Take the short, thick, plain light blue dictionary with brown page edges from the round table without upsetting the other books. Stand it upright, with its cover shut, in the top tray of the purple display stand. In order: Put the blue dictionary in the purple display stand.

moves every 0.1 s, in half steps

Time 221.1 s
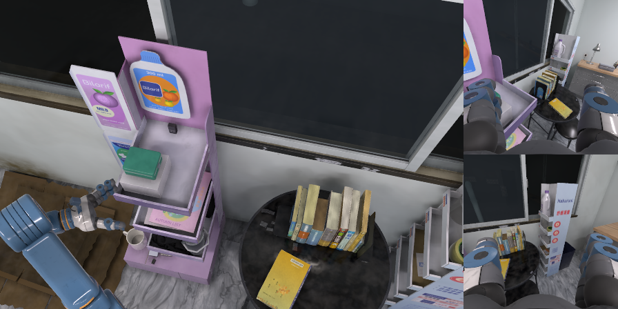C563 R559811226561507579579503439115t500428616i515570617m485570617e500734183 L412808371595507532532482407115t500572616i515429617m485429617e384733333

hold
Lt500501499i500499499m500499499
Lt500507496i500493496m500493496
Lt500514490i500485491m500485491
Lt500517486i500482487m500482487
Lt500514488i500485488m500485488
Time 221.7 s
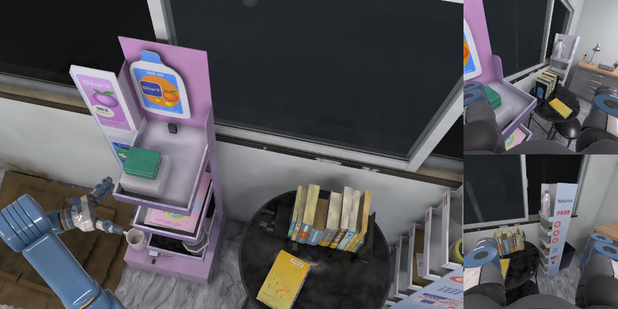C563 R559811226561507579579503439115t500428616i515570617m485570617e500734183 L412808371595507532532482407115t500583608i515418611m485418611e384733333

hold
hold
Lt500502498
hold
L510500501500500502500
L526498503501502506500
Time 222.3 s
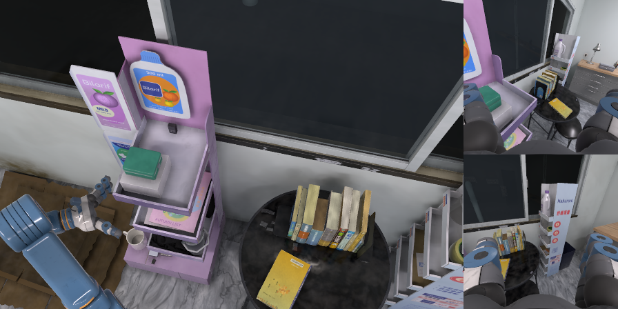C563 R559811226561507579579503439115t500428616i515570617m485570617e500734183 L412808371595507532532482407115t500591600i515412606m485412606e385733333

L547498507499502512500
L564496511500502518500
L582496511502502522500
L594494514503502526500
L602494515503504528500
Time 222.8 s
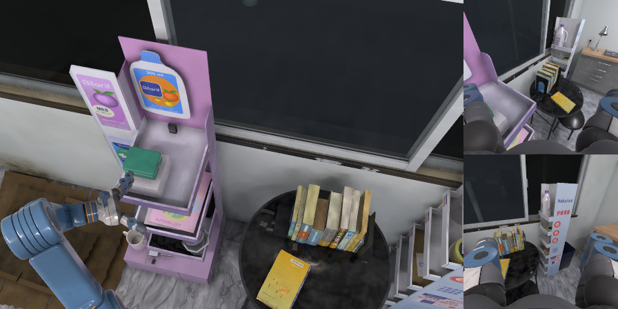C563 R559811226561507579579503439115t500428616i515570617m485570617e500734183 L429807374593521530533488406115t500591600i515412606m485412606e395725326

L604494513503504528500
L604492513505502526500
L606492515509502527500
L606490515511502527500
L606490513511502525500
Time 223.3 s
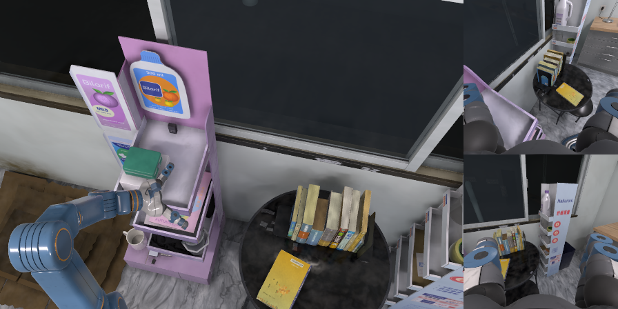C563 R559811226561507579579503439115t500428616i515570617m485570617e500734183 L461805378585544529531503405115t500591600i515412605m485412605e403720316

L606490513511504525500
L606490513513504527500
L606488513517502526500
L606486513519502524500
L583488509514502519500
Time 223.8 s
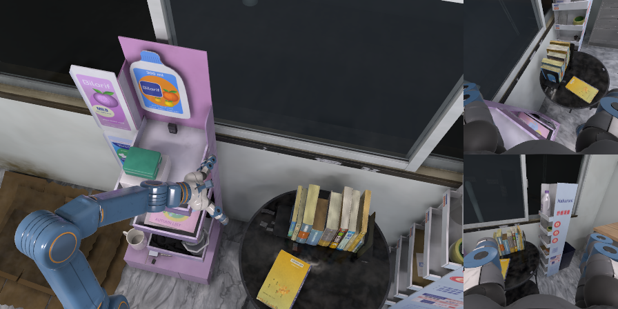C563 R559811226561507579579503439115t500428616i515570617m485570617e500734183 L490802381573559534525523406115t500591600i515412605m485412605e405722322

L549492505509502509500
L523494504507502505500
L516496502
L516496502502500504500
L518498502504500504500e515500504
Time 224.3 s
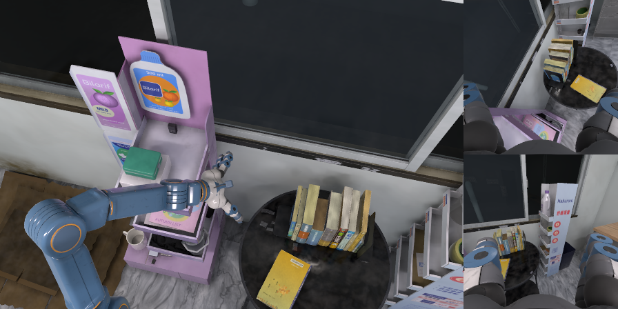C563 R559811226561507579579503439115t500428616i515570617m485570617e500734183 L498801382570562536522529407115t500591600i515412605m485412605e407724328

L520498502504500504500e522498498
L522496500504502504500e524496497
L520494500505502506500e524496495
L518496502504500504500e524496495
L518498502504500504500e524498495
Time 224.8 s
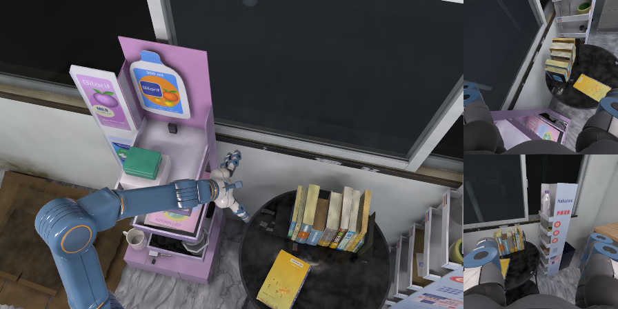C563 R559811226561507579579503439115t500428616i515570617m485570617e500734183 L504801383567564538520533408115t500591600i515412605m485412605e413723327

L522496502505500506500e527498493
L534494502509502509500e543496491
L549492503513502511500
L557490504513502511500
L565488503515504512500
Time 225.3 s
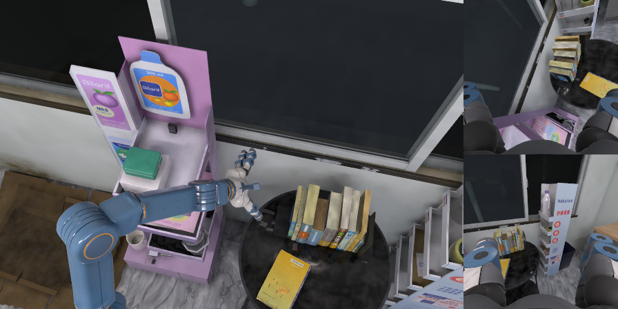C563 R559811226561507579579503439115t500428616i515570617m485570617e500734183 L515799383563565542516543411115t500591600i515412605m485412605e426723324

L581486507522504518500
L597484506528506519500
L603482503530506519500
L601482503530506519500
L597482504532508519500
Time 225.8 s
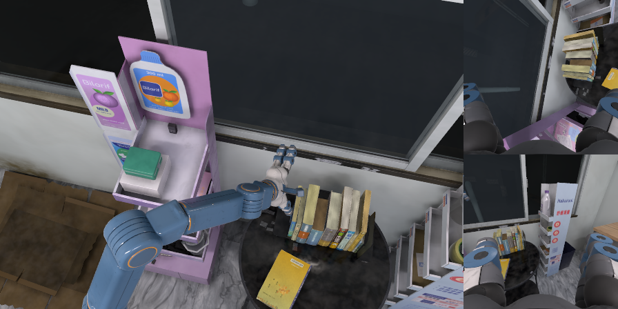C563 R559811226561507579579503439115t500428616i515570617m485570617e500734183 L537796384555564554503563422115t500591600i515412605m485412605e449728321

L591484506532508517500
R498498500 L593482504532508517500
L593482502532508517500
L589484503530506515500
L579486504526506513500
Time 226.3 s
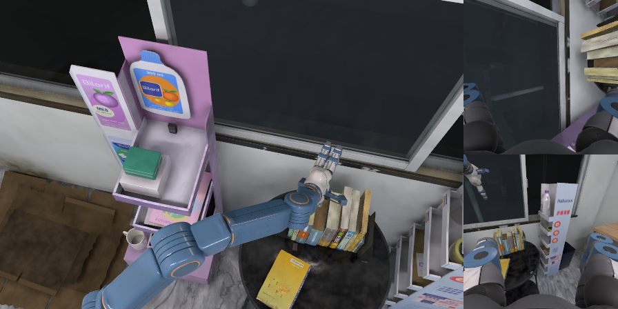C563 R559811226561507579579503439115t500428616i515570617m485570617e500734183 L566791386549554569485583447115t500591600i515412605m485412605e470742319

L567488503521506512500
L553490502519504508500
L539492504515502506500
L528494501509502505500
L512496501504502502500
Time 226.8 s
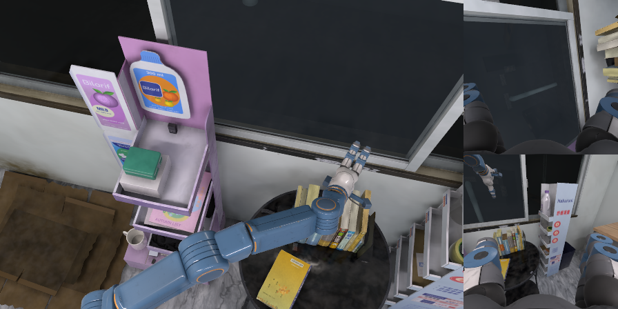C563 R559811226561507579579503439115t500428616i515570617m485570617e500734183 L579789386547547575476588460115t500591600i515412605m485412605e481756320

hold
hold
hold
hold
hold
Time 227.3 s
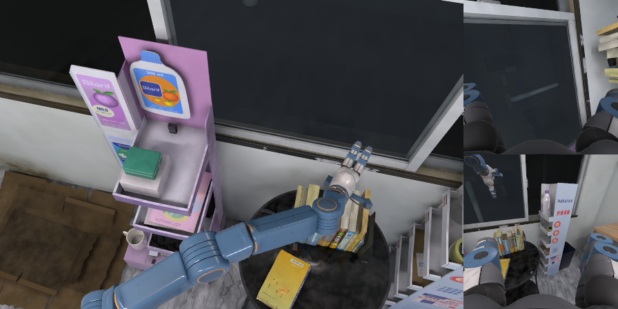C563 R559811226561507579579503439115t500428616i515570617m485570617e500734183 L580788386547546575475589461115t500591600i515412605m485412605e481756319

R500502500 L500502500
R498510500e500510500 L498510500e502510496
R498520500e498520500 L498520498e502522496
R500528498e498530500 L500528498e500530498
R500534500e500536500 L500534500e500536500
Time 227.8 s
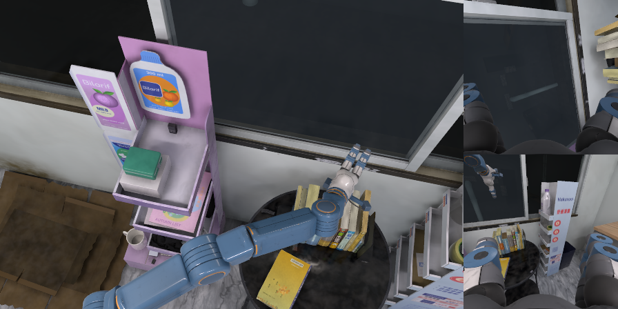C563 R559815226561507579579503439115t500428616i515570617m485570617e500738183 L580793386547546575475589461115t500591600i515412605m485412605e482760319

R500542500e504542500 L500542500e500540500
R498550500e508548497 L500550500e502542500
R500548500e506546497 L500548500e500540500
R500542500e502542500 L500542498e500540500
R498538498e498538500 L498536498e500538500
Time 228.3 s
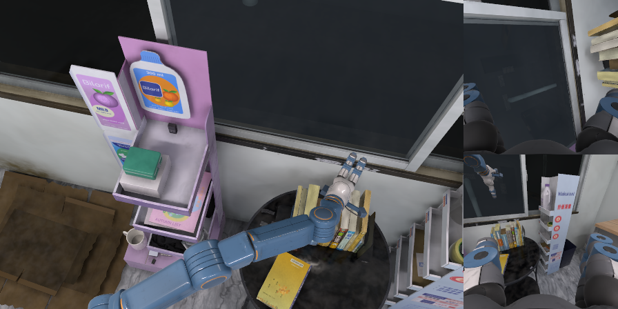C563 R559827226561507579579503439115t500428616i515570617m485570617e502750182 L580804386547546575475589461115t500591600i515412605m485412605e482771319

R498538498e498538500 L498536500e500538500
R498536500e498538500 L498536500e500540500
R500538500e500540500 L500540500e500540500
R500538500e500538500 L500538500e500540500
R500538500e498538502 L500536500e500538500
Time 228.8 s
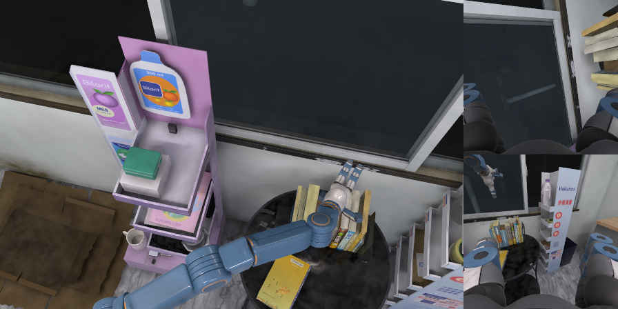C563 R559839226561507579579503439115t500428616i515570617m485570617e502761182 L580816386547546575475589461115t500591600i515412605m485412605e482782319

R498540500e500540500 L498538500e500540500
R498538500e500540500 L498540498e500540500
R500538500e498538500 L500538498e500540500
R500540500e500540500 L500538500e500540500
R500540498e500540500 L498538500e500540500
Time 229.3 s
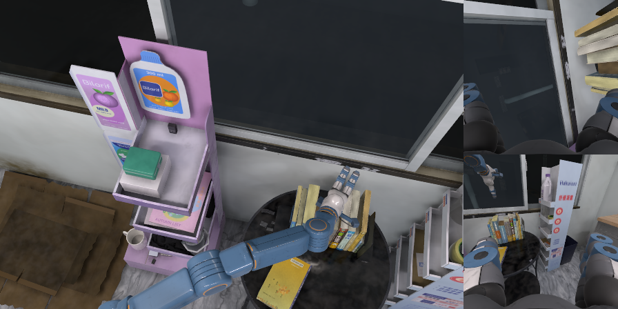C563 R559850226561507579579503439115t500428616i515570617m485570617e502772182 L580827386547546575475589461115t500591600i515412605m485412605e482793319

R500540498e500540500 L498540500e500540500
R498540500e500540500 L500542500e500542500
R498540500e500540500 L500542500e500542500
R500540500e500540500 L500540500e500540500
R500538500e500540500 L498538498e500538500
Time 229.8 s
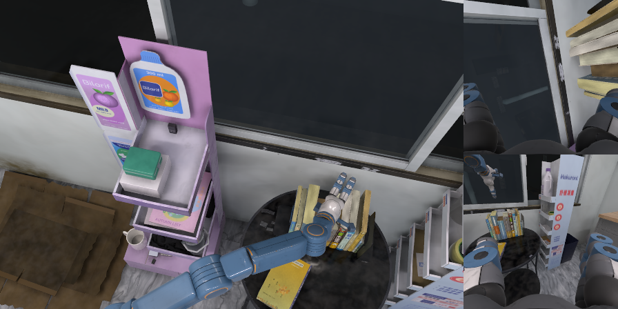C563 R559861226561507579579503439115t500428616i515570617m485570617e502784182 L580839386547546575475589461115t500591600i515412605m485412605e482805319

R500536500e498538500 L498536498e500538500
R498536500e498538500 L500536500e500540500
R498538498e498538500 L500536500e500540500
R500540498e500540500 L500538500e500540500
R500540500e500540502 L500538500e500540500
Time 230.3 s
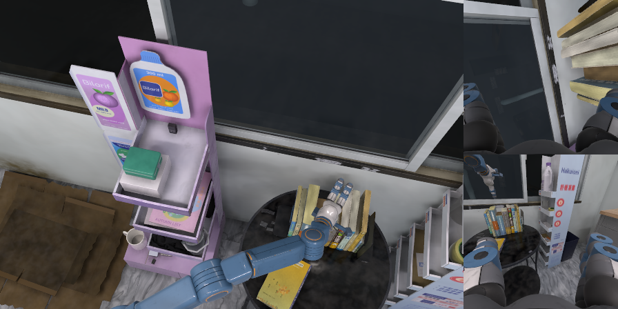C563 R559872226561507579579503439115t500428616i515570617m485570617e502794182 L580849386547546575475589461115t500591600i515412605m485412605e482815319

R500534500e496536502 L498536500e500540500
R500526500e488532503 L498528500e498538500
R498518500e492522503 L498518498e498528500
R498510500e498512502 L500508498e500512500
L500502500
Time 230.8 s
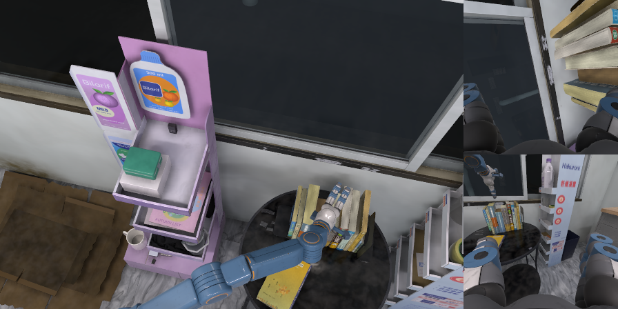C563 R559878226561507579579503439115t500428616i515570617m485570617e500801183 L580856386547546575475589461115t500591600i515412605m485412605e482824319

hold
hold
hold
hold
L501506514504502498500
L505514530509504493500
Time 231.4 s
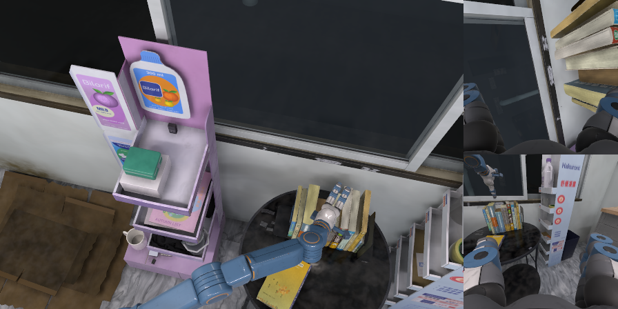C563 R559878226561507579579503439115t500428616i515570617m485570617e500801183 L580856386547546575476589461115t500591600i515412605m485412605e482824319

L509524549513508489500
L512528559517508486500
L510524555517508488500
L509520543515508490500
L508518539513506491500
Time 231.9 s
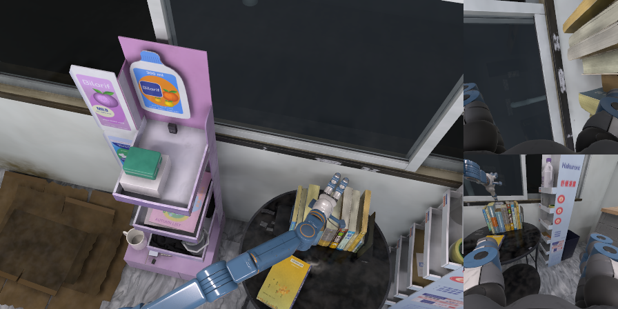C563 R559878226561507579579503439115t500428616i515570617m485570617e500801183 L582862400556531577483595475115t500591600i515412605m485412605e485832322

L508518539511506491500
L508516535509506491500
L507514531509506493500
L505512530509504493500
L505514530509504493500
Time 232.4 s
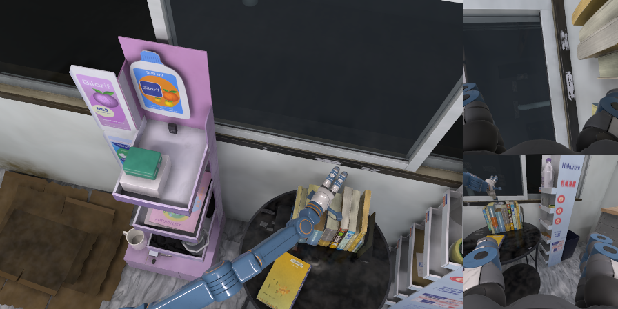C563 R559878226561507579579503439115t500428616i515570617m485570617e500801183 L585867410563518576489598486115t500591600i515412605m485412605e489844325

L505518532509506493500
L507522529509506493500
L505524524
L503524514504502496500
L501524508
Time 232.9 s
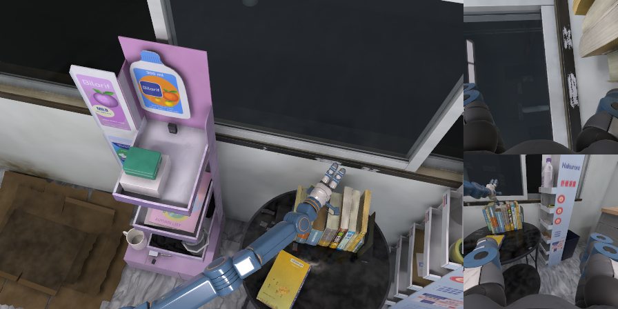C563 R559878226561507579579503439115t500428616i515570617m485570617e500801183 L586874417566510574494600493115t500591600i515412605m485412605e489857331

L500526504
L500526504
L500524500
L500516496
L497506490e512492479
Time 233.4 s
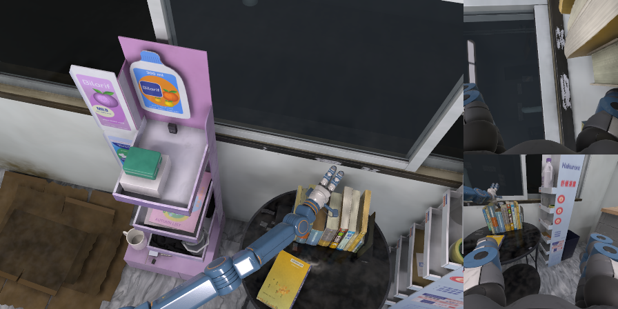C563 R559878226561507579579503439115t500428616i515570617m485570617e500801183 L586879418566509574494600493115t500591601i515412605m485412605e488863333

L497506488
L498506484
L496506478t500504496
L493508469t500505495
L492508463t500506493
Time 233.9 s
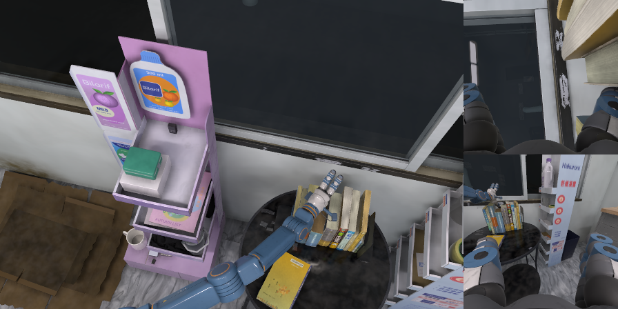C563 R559878226561507579579503439115t500428616i515570617m485570617e500802183 L585879413566508574495600494115t500588604i515412605m485412605e491856325

L492508461t500507492
L492508463t500507492
L492508465
L493508469t500506492
L493508473t500506492
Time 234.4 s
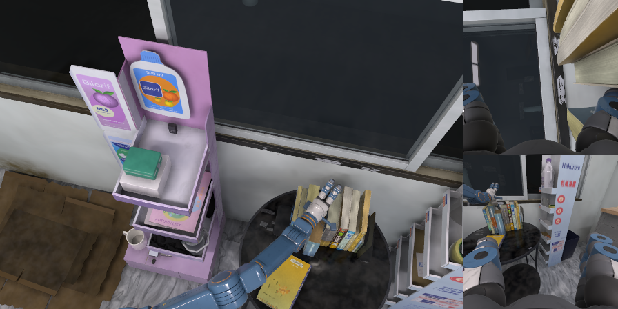C563 R559878226561507579579503439115t500428616i515570617m485570617e500802183 L583879405566508574495600494115t500590602i515411605m485411605e492847318

L496508480t500506492
Lt500508490
hold
Lt500508490
hold
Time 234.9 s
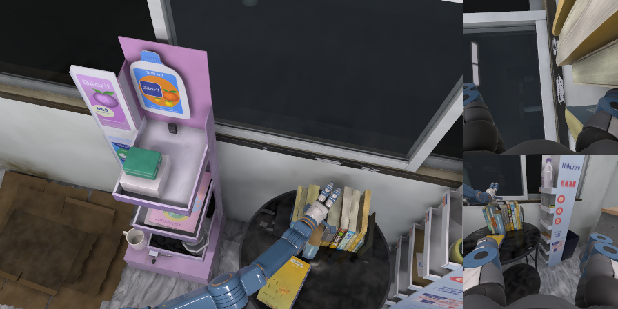C563 R559878226561507579579503439115t500428616i515570617m485570617e500802183 L583879403566508574495600494115t500591600i515411605m485411605e492846316

L498504496t500507491
L498488498
L498472496t500498502i500502501m500502501
L497462488498496500500t500491509i500507505m500507505e501478474
L494466479496492500500t500488511i500509507m500509507
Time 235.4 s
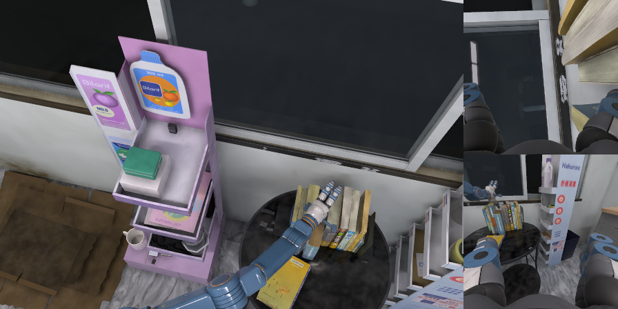C563 R559878226561507579579503439115t500428616i515570617m485570617e500801183 L582874402565509575495600493115t500591601i515414608m485414608e492842314

L494476462494490499500t500489509
L489484455494488499500t500489509
L487488455494488499500t500489508i500505502m500505502
L490490459494488499500t500488507i500509504m500509504
L490492463496490498500t500488504i500513503m500513503
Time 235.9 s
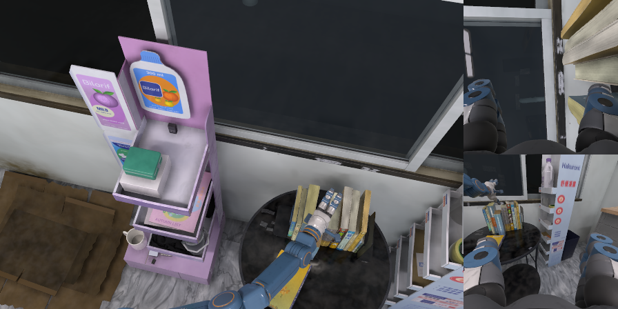C563 R559878226561507579579503439115t500428616i515570617m485570617e501801183 L580870391558513581497599487115t500575614i515427616m485427616e493837300

L490494461494490497500t500487502i500515501m500515501
L487494457491486495500t500489500
L487498455489482493500t500489500i500507498m500507498
L488506461485482490500t500489500i500508499m500508499
L489516471482482484500t500490499i500509499m500509499
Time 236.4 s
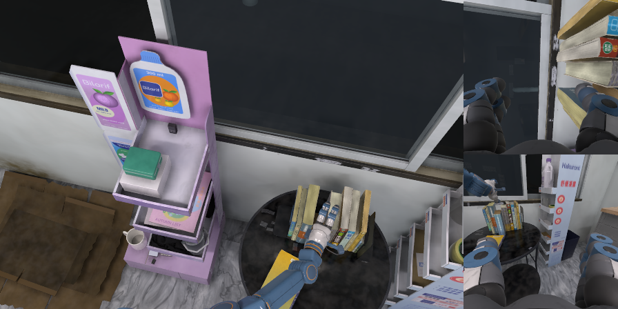C563 R559878226561507579579503439115t500428616i515570617m485570617e501801183 L577869380548517586505597478091t500558616i515444618m485444618e491832293

L488520477480480480500t500497500i500502500m500502500
L488524479478480478500
L488524481478480478500t500497500i500503500m500503500
L488522481480480478500t500490500i500508500m500508500
L490522479480480478500t500500499i500499500m500499500
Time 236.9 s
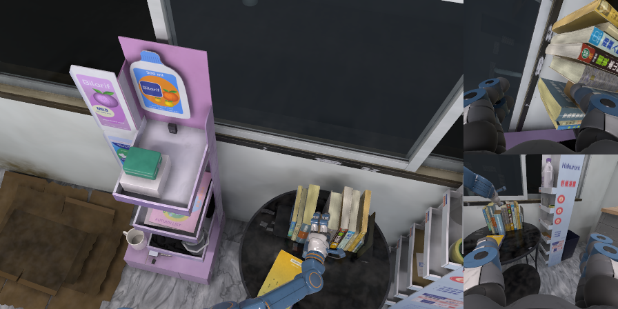C563 R559878226561507579579503439115t500428616i515570617m485570617e501801183 L574876374535527590530588462079t500551616i515450618m485450618e491831293

L490522479478480478500t500499500i500502500m500502500e502504498
L488522481478480478500
L490524479478480478500
L488524479478480478500
L488524481478480478500
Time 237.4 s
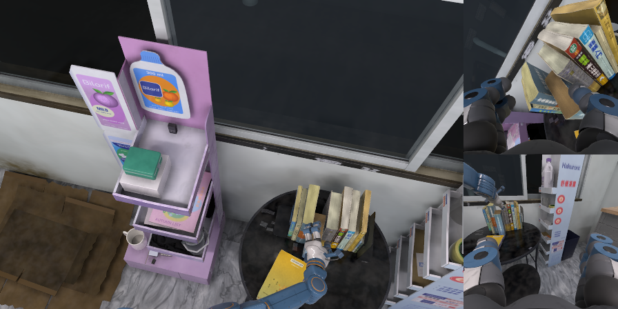C563 R559878226561507579579503439115t500428616i515570617m485570617e500801183 L571882369526538589552572454076t500550616i515451618m485451618e491831293

L490522483480480478500
L493524487481480476500
L495526492483480474500
L496526498485480473500
L498524500487480471500
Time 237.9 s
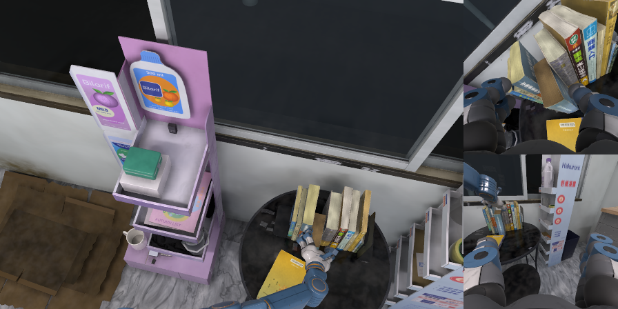C563 R559878226561507579579503439115t500428616i515570617m485570617e500801183 L569889365519549585577546456076t500550616i515451618m485451618e492833295

L500522500487482471500
L500522500487482471500
L500524502487482471500e506514499
L500524502487482473500e506514499
L500520500487484475500
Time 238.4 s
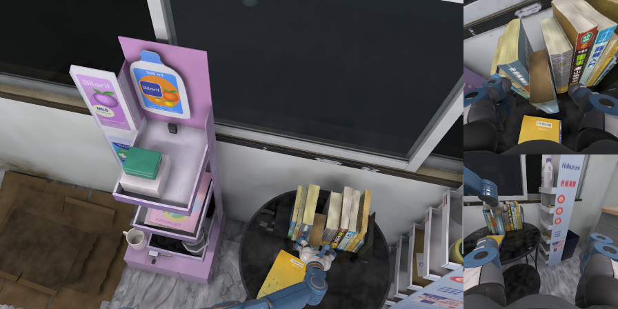C563 R559878226561507579579503439115t500428616i515570617m485570617e500801183 L570896366519555582593517467076t500550616i515451618m485451618e493836295

L498516502490486479500
L498514502492488483500
L500510500495490487500
L500508498495494490500
hold
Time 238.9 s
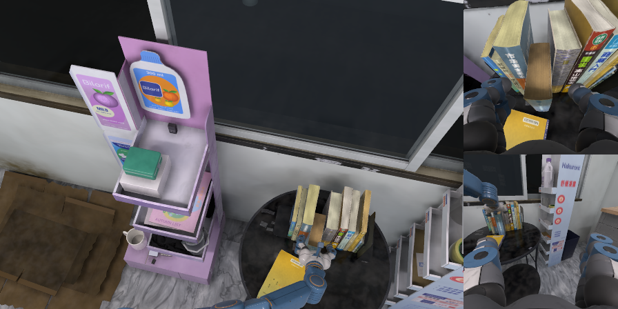C563 R559878226561507579579503439115t500428616i515570617m485570617e500801183 L570900366519558579597500476076t500550616i515451618m485451618e493837296

hold
L500498500
hold
L500504504t500497500i500503500m500503500
L499518512500502500500t500495500i500504500m500504500
L500530520500504500500i500504500m500504500
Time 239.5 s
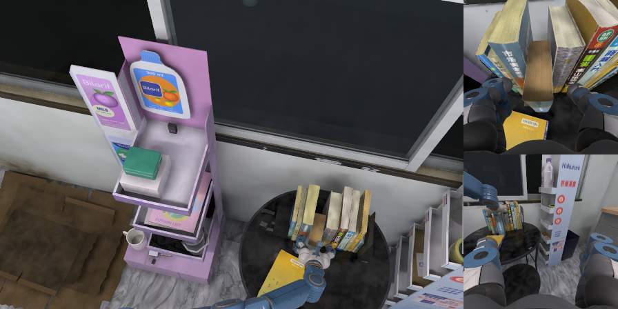C563 R559878226561507579579503439115t500428616i515570617m485570617e500801183 L570903368520558579597500475071t500547616i515453618m485453618e494838297

L501538528500506500500t500495500i500505500m500505500
L503540528500506500500t500495500i500505500m500505500
L502532522i500505500m500505500
L499522514500504500500t500499500i500501500m500501500
L499510506t500494499i500505499m500505499
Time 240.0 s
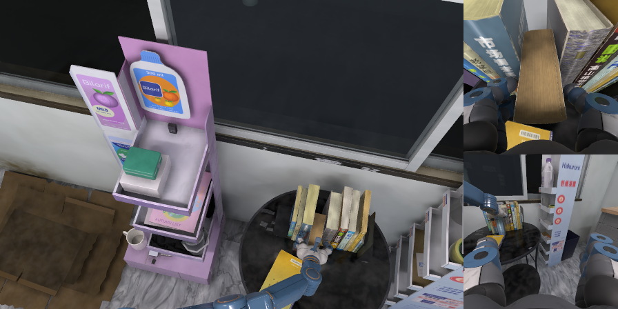C563 R559878226561507579579503439115t500428616i515570617m485570617e500801183 L570911373523558578596500471061t500542616i515459618m485458618e495844301

L498502504t500490498i500508499m500508499
Lt500489497i500509498m500509498
Lt500485495i501513497m500513497
Lt500481493i501516495m500516495
Lt500484494
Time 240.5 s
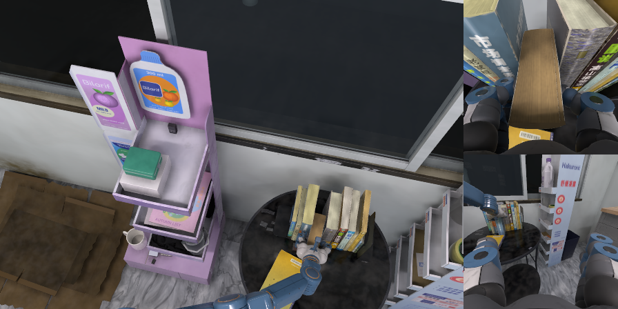C563 R559879226561507579579503439115t500428616i515570617m485570617e500801183 L570911374523558578596500471038t500530613i515469615m485469616e495845301

Lt500484494i500514496m500514496
Lm500515496
Li500514496
Lt500484493m500515495
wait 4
L500496498
hold
hold
L500486498
L498476498
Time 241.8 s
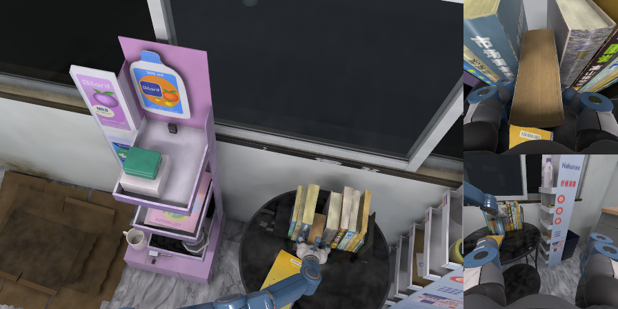C563 R559879226561507579579503439115t500428616i515570617m485570617e500801183 L570911374523558578596500471038t500530614i515469616m485469616e495844301

L497462492e497478488
L494454485
L493452473502500498500
L490452463
L489450453i501515494
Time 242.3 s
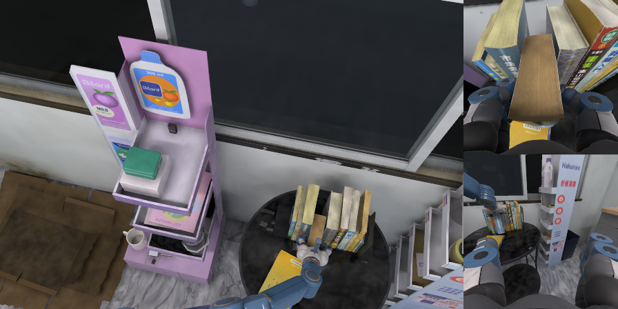C563 R559878226561507579579503439115t500428616i515570617m485570617e500801183 L569901369523558578596500471038t500530614i514469617m483470616e493836297

L488450445
L488454443
L486456447
L487460455
L490466461
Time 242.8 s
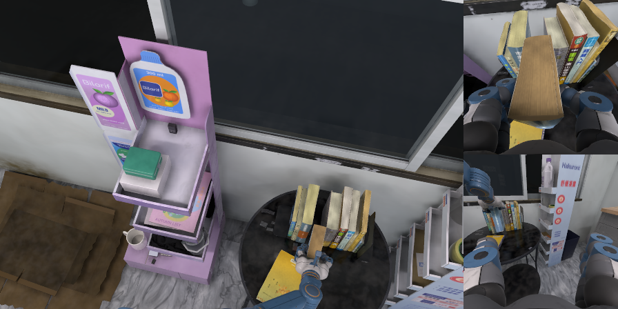C563 R559879226561507579579503439115t500428616i515570617m485570617e500801183 L566891356524558578596500471038t500530614i514469617m483470616e487825288

L493472469m503514495
L493478477
L495486487
hold
hold
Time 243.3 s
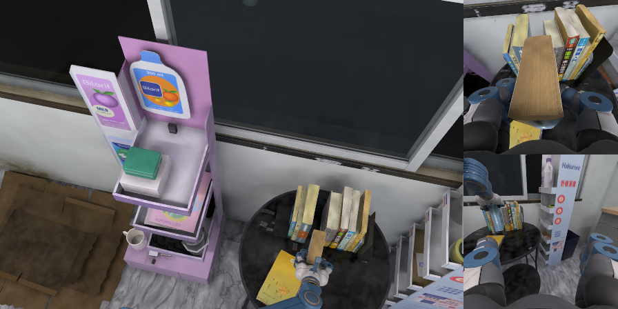C563 R559879226561507579579503439115t500428616i515570617m485570617e500801183 L564886350524558578596500471038t500530614i514469617m483470616e485821285

hold
L490482501e495494490
L481468506e485480494
L471454511e476464501
L463444514502502500500i503516493m504513495e466452506
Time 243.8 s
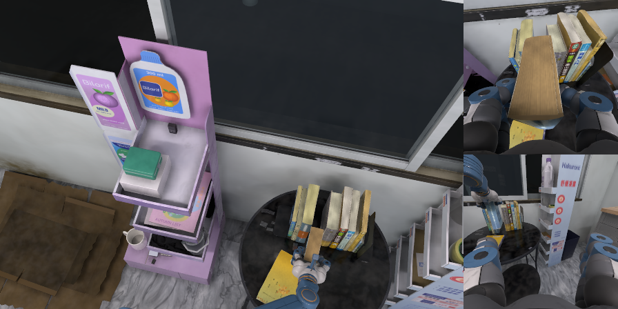C563 R559879226561507579579503439115t500428616i515570617m485570617e500801183 L562882351523558578596500471038t500530614i514469617m483470616e482817285

L456430519500502500500e455442509
L448420522500502500500e445438512
L442412524500502500500e435436517
L440410524498504500500e430440522
L438410525
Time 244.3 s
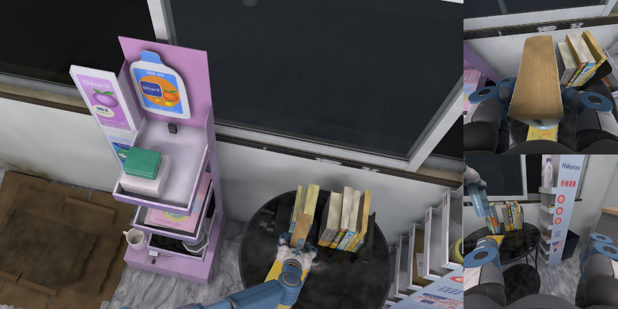C563 R559879226561507579579503439115t500428616i515570617m485570617e500802183 L547860358526560576595500468038t500530614i515469617m484470616e466800289

L438410525500502500500
L440408524500502500500
L442410524498502500500
L440410524498502500500
L438410527500504500500e427474530
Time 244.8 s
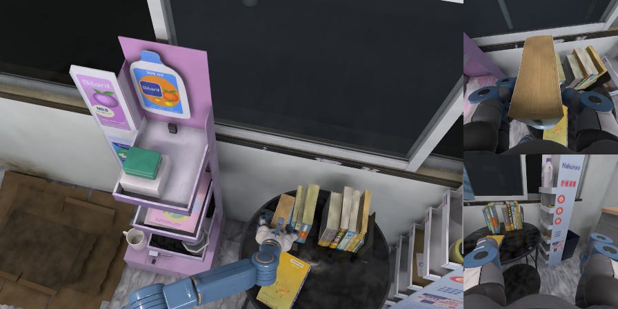C563 R559879226561507579579503439115t500428616i515570617m485570617e500802183 L531836365527562574594499466038t500530614i515469617m484470616e444789299

L437414529
L433420531
L427426536
L424432540
L420440545504498500500
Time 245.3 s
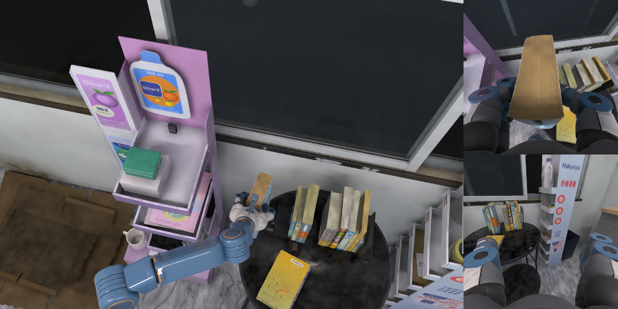C563 R559879226561507579579503439115t500428616i515570617m485570617e500802183 L514818374528562573594499465038t500530614i515469617m484470616e423785309

L417448547506498499500
L415460549508496499500
L413470554508494497500
L411480556508494497500
L411488556510494497500
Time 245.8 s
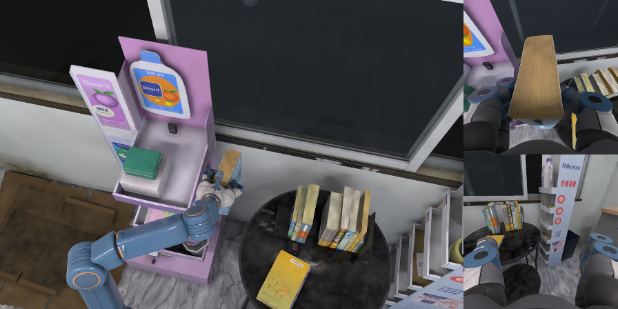C563 R559878226561507579579503439115t500428616i515570617m485570617e500802183 L490807388526558577595500468038t500530614i515469617m484470616e401791325

L412494558510492497500e427544552
L412498558510492497500
L417500555510494497500
L423500548510494499500
L432502541510494499500
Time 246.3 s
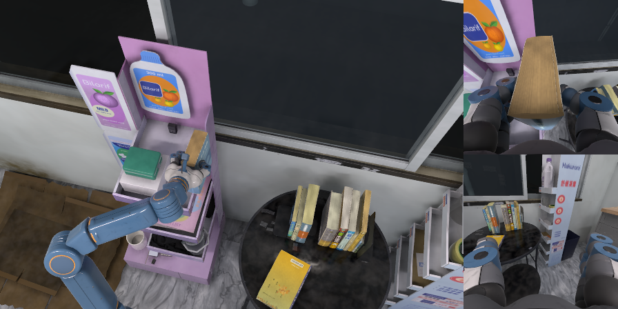C563 R559878226561507579579502439115t500428616i515570617m485570617e500801183 L467808405523552582596500474038t500530614i515469617m484470616e383802335

L444510536508494497500e459530510
L455522529506496497500
L464536522i501516493m504513496
L473544513504498500500
L483548508
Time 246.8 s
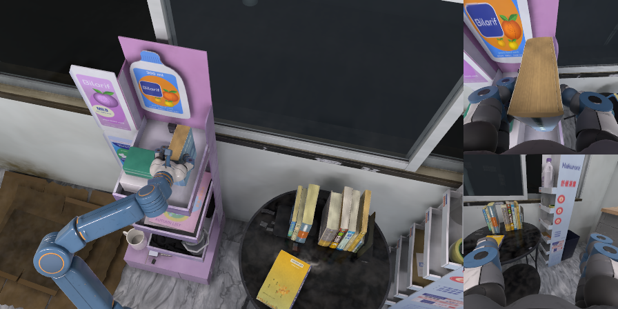C563 R559878226561507579579502439115t500428616i515570617m485570617e500801183 L453817414520548586597500477038t500530614i515469617m485470616e374809336

L488548503e482518504
L494540501e487516505
L496528498
L498516498
L498508498
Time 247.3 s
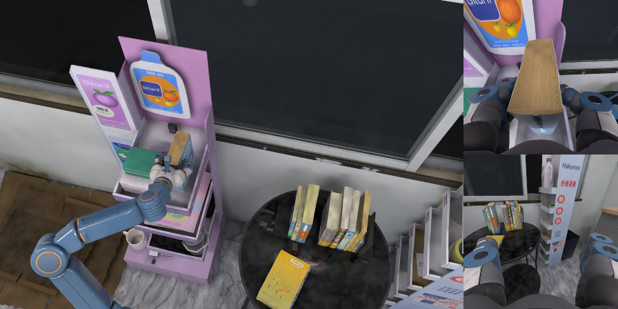C563 R559878226561507579579502439115t500428616i515570617m485570617e500801183 L451827415520547586597500478038t500530614i515469617m485469616e370812337

hold
hold
L500494496
hold
hold
L500498498504500500500
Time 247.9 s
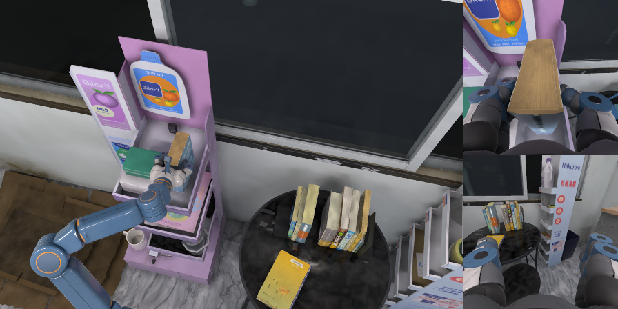C563 R559878226561507579579503439115t500428616i515570617m485570617e500802183 L451828415520548586597500478038t500530614i515469617m485469616e370812337

L500502498510500497500
L500506498512500497500
L500508496512500497500
L500508496510500497500
L498506498
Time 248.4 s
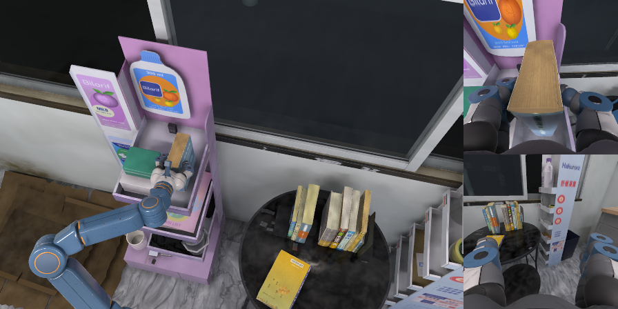C563 R559878226561507579579503439115t500428616i515570617m485570617e500802183 L451831415521540589597500478038t500530614i515469617m485469616e369814337

L498506498
L500508498
L500508498
L500508498
L498510498
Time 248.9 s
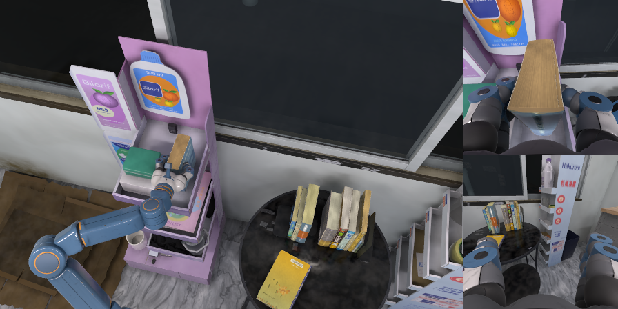C563 R559878226561507579579503439115t500428616i515570617m485570617e500802183 L452833415521539590597500478038t500530614i516470617m487469616e368814337

L498496498502500500500t500484493i499515493m500514495
L500496498500500500500
hold
hold
hold
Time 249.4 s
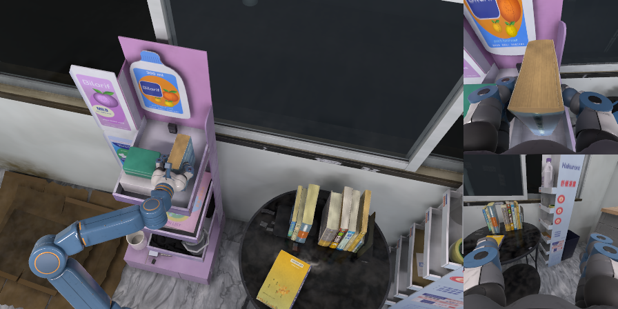C563 R559878226561507579579503439115t500428616i515570617m485570617e500802183 L451833415521539590598500478038t500530614i516470617m486469616e369814337

hold
L500496498
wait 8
L500500500500500500500t500489496i500511496m500509498
Lt500497499i500503499m500502499
Lt500501500i500499500m500499500
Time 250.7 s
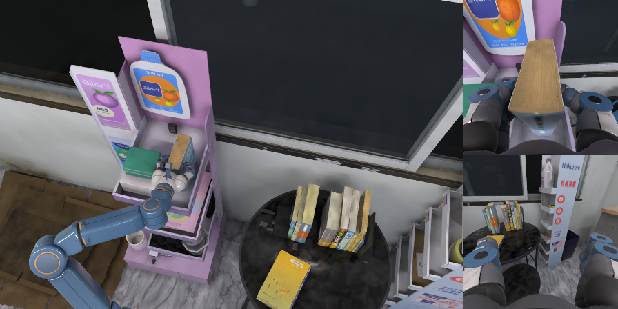C563 R559878226561507579579503439115t500428616i515570617m485570617e500802183 L452833415521539590597500478038t500530614i516470617m486469617e369813337

Lt500501500i500499500m500499500
L498500500t500502500i500498500m500498500
Lt500502500i500498500m500498500
Lt500505500i500495500m500495500
Lt500506500i500495500
Lt500507501m499496501
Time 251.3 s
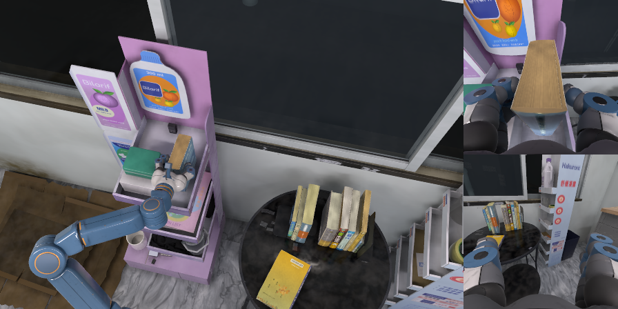C563 R559878226561507579579503439115t500428616i515570617m485570617e500802183 L452833415521539590597500478051t500537615i516464617m486464617e369813337

Lt500503501i500497500
L500496496t500504501i500495501m499496501
L495488487t500508500i500490500m500491500
L491476477t500508500
L490464465
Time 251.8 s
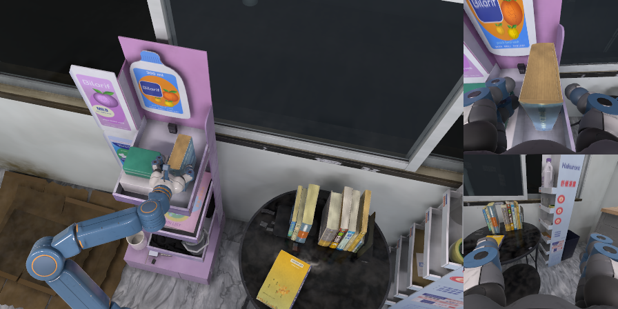C563 R559878226561507579579503439115t500428616i515570617m485570617e500802183 L450829411521539590597499478067t500546616i516456617m485456617e367813335

L489454455t500502500i500498500m500497500
L489448449t500506500i500494500m500493500e487502487
L488446447t500511500i500489500m500489500e489504489
L489450453t500514500i500486500m500486500e493500489
L492458461m500489500e495498492
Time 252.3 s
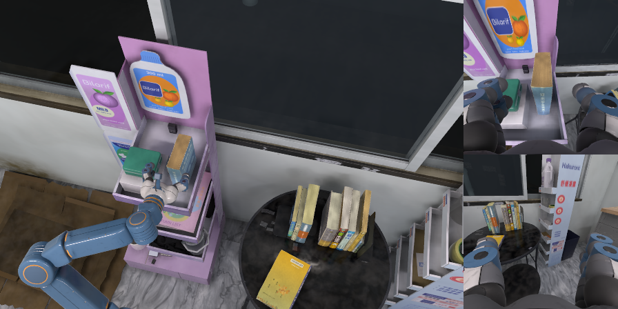C563 R559878226561507579579503439115t500428616i515570617m485570617e500802183 L448817399521539590597499478086t500555616i516446618m485446618e364814331

L495468470e497498494
L496478480e500498496
L497488490
hold
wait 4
L500502500
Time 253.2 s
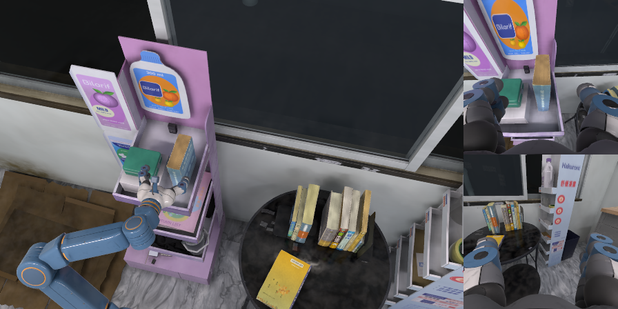C563 R559878226561507579579503439115t500428616i515570617m485570617e500801183 L447811394521539590597500478099t500562616i516440617m485440618e363814330

hold
hold
hold
hold
hold
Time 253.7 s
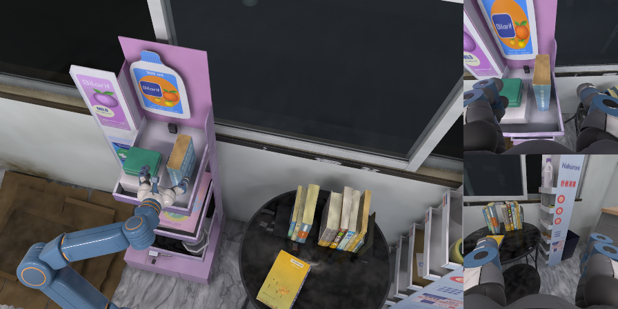C563 R559878226561507579579503439115t500428616i515570617m485570617e500801183 L447812394521539590597500478099t500562616i516440617m485440618e363814330

hold
hold
hold
hold
hold
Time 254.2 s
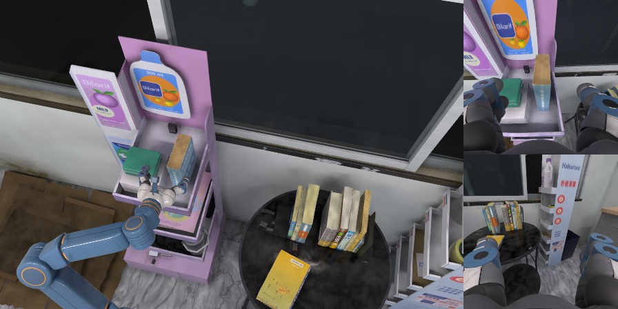C563 R559878226561507579579503439115t500428616i515570617m485570617e500801183 L447812394521539590597500478099t500562616i516440617m485440618e363814330

done
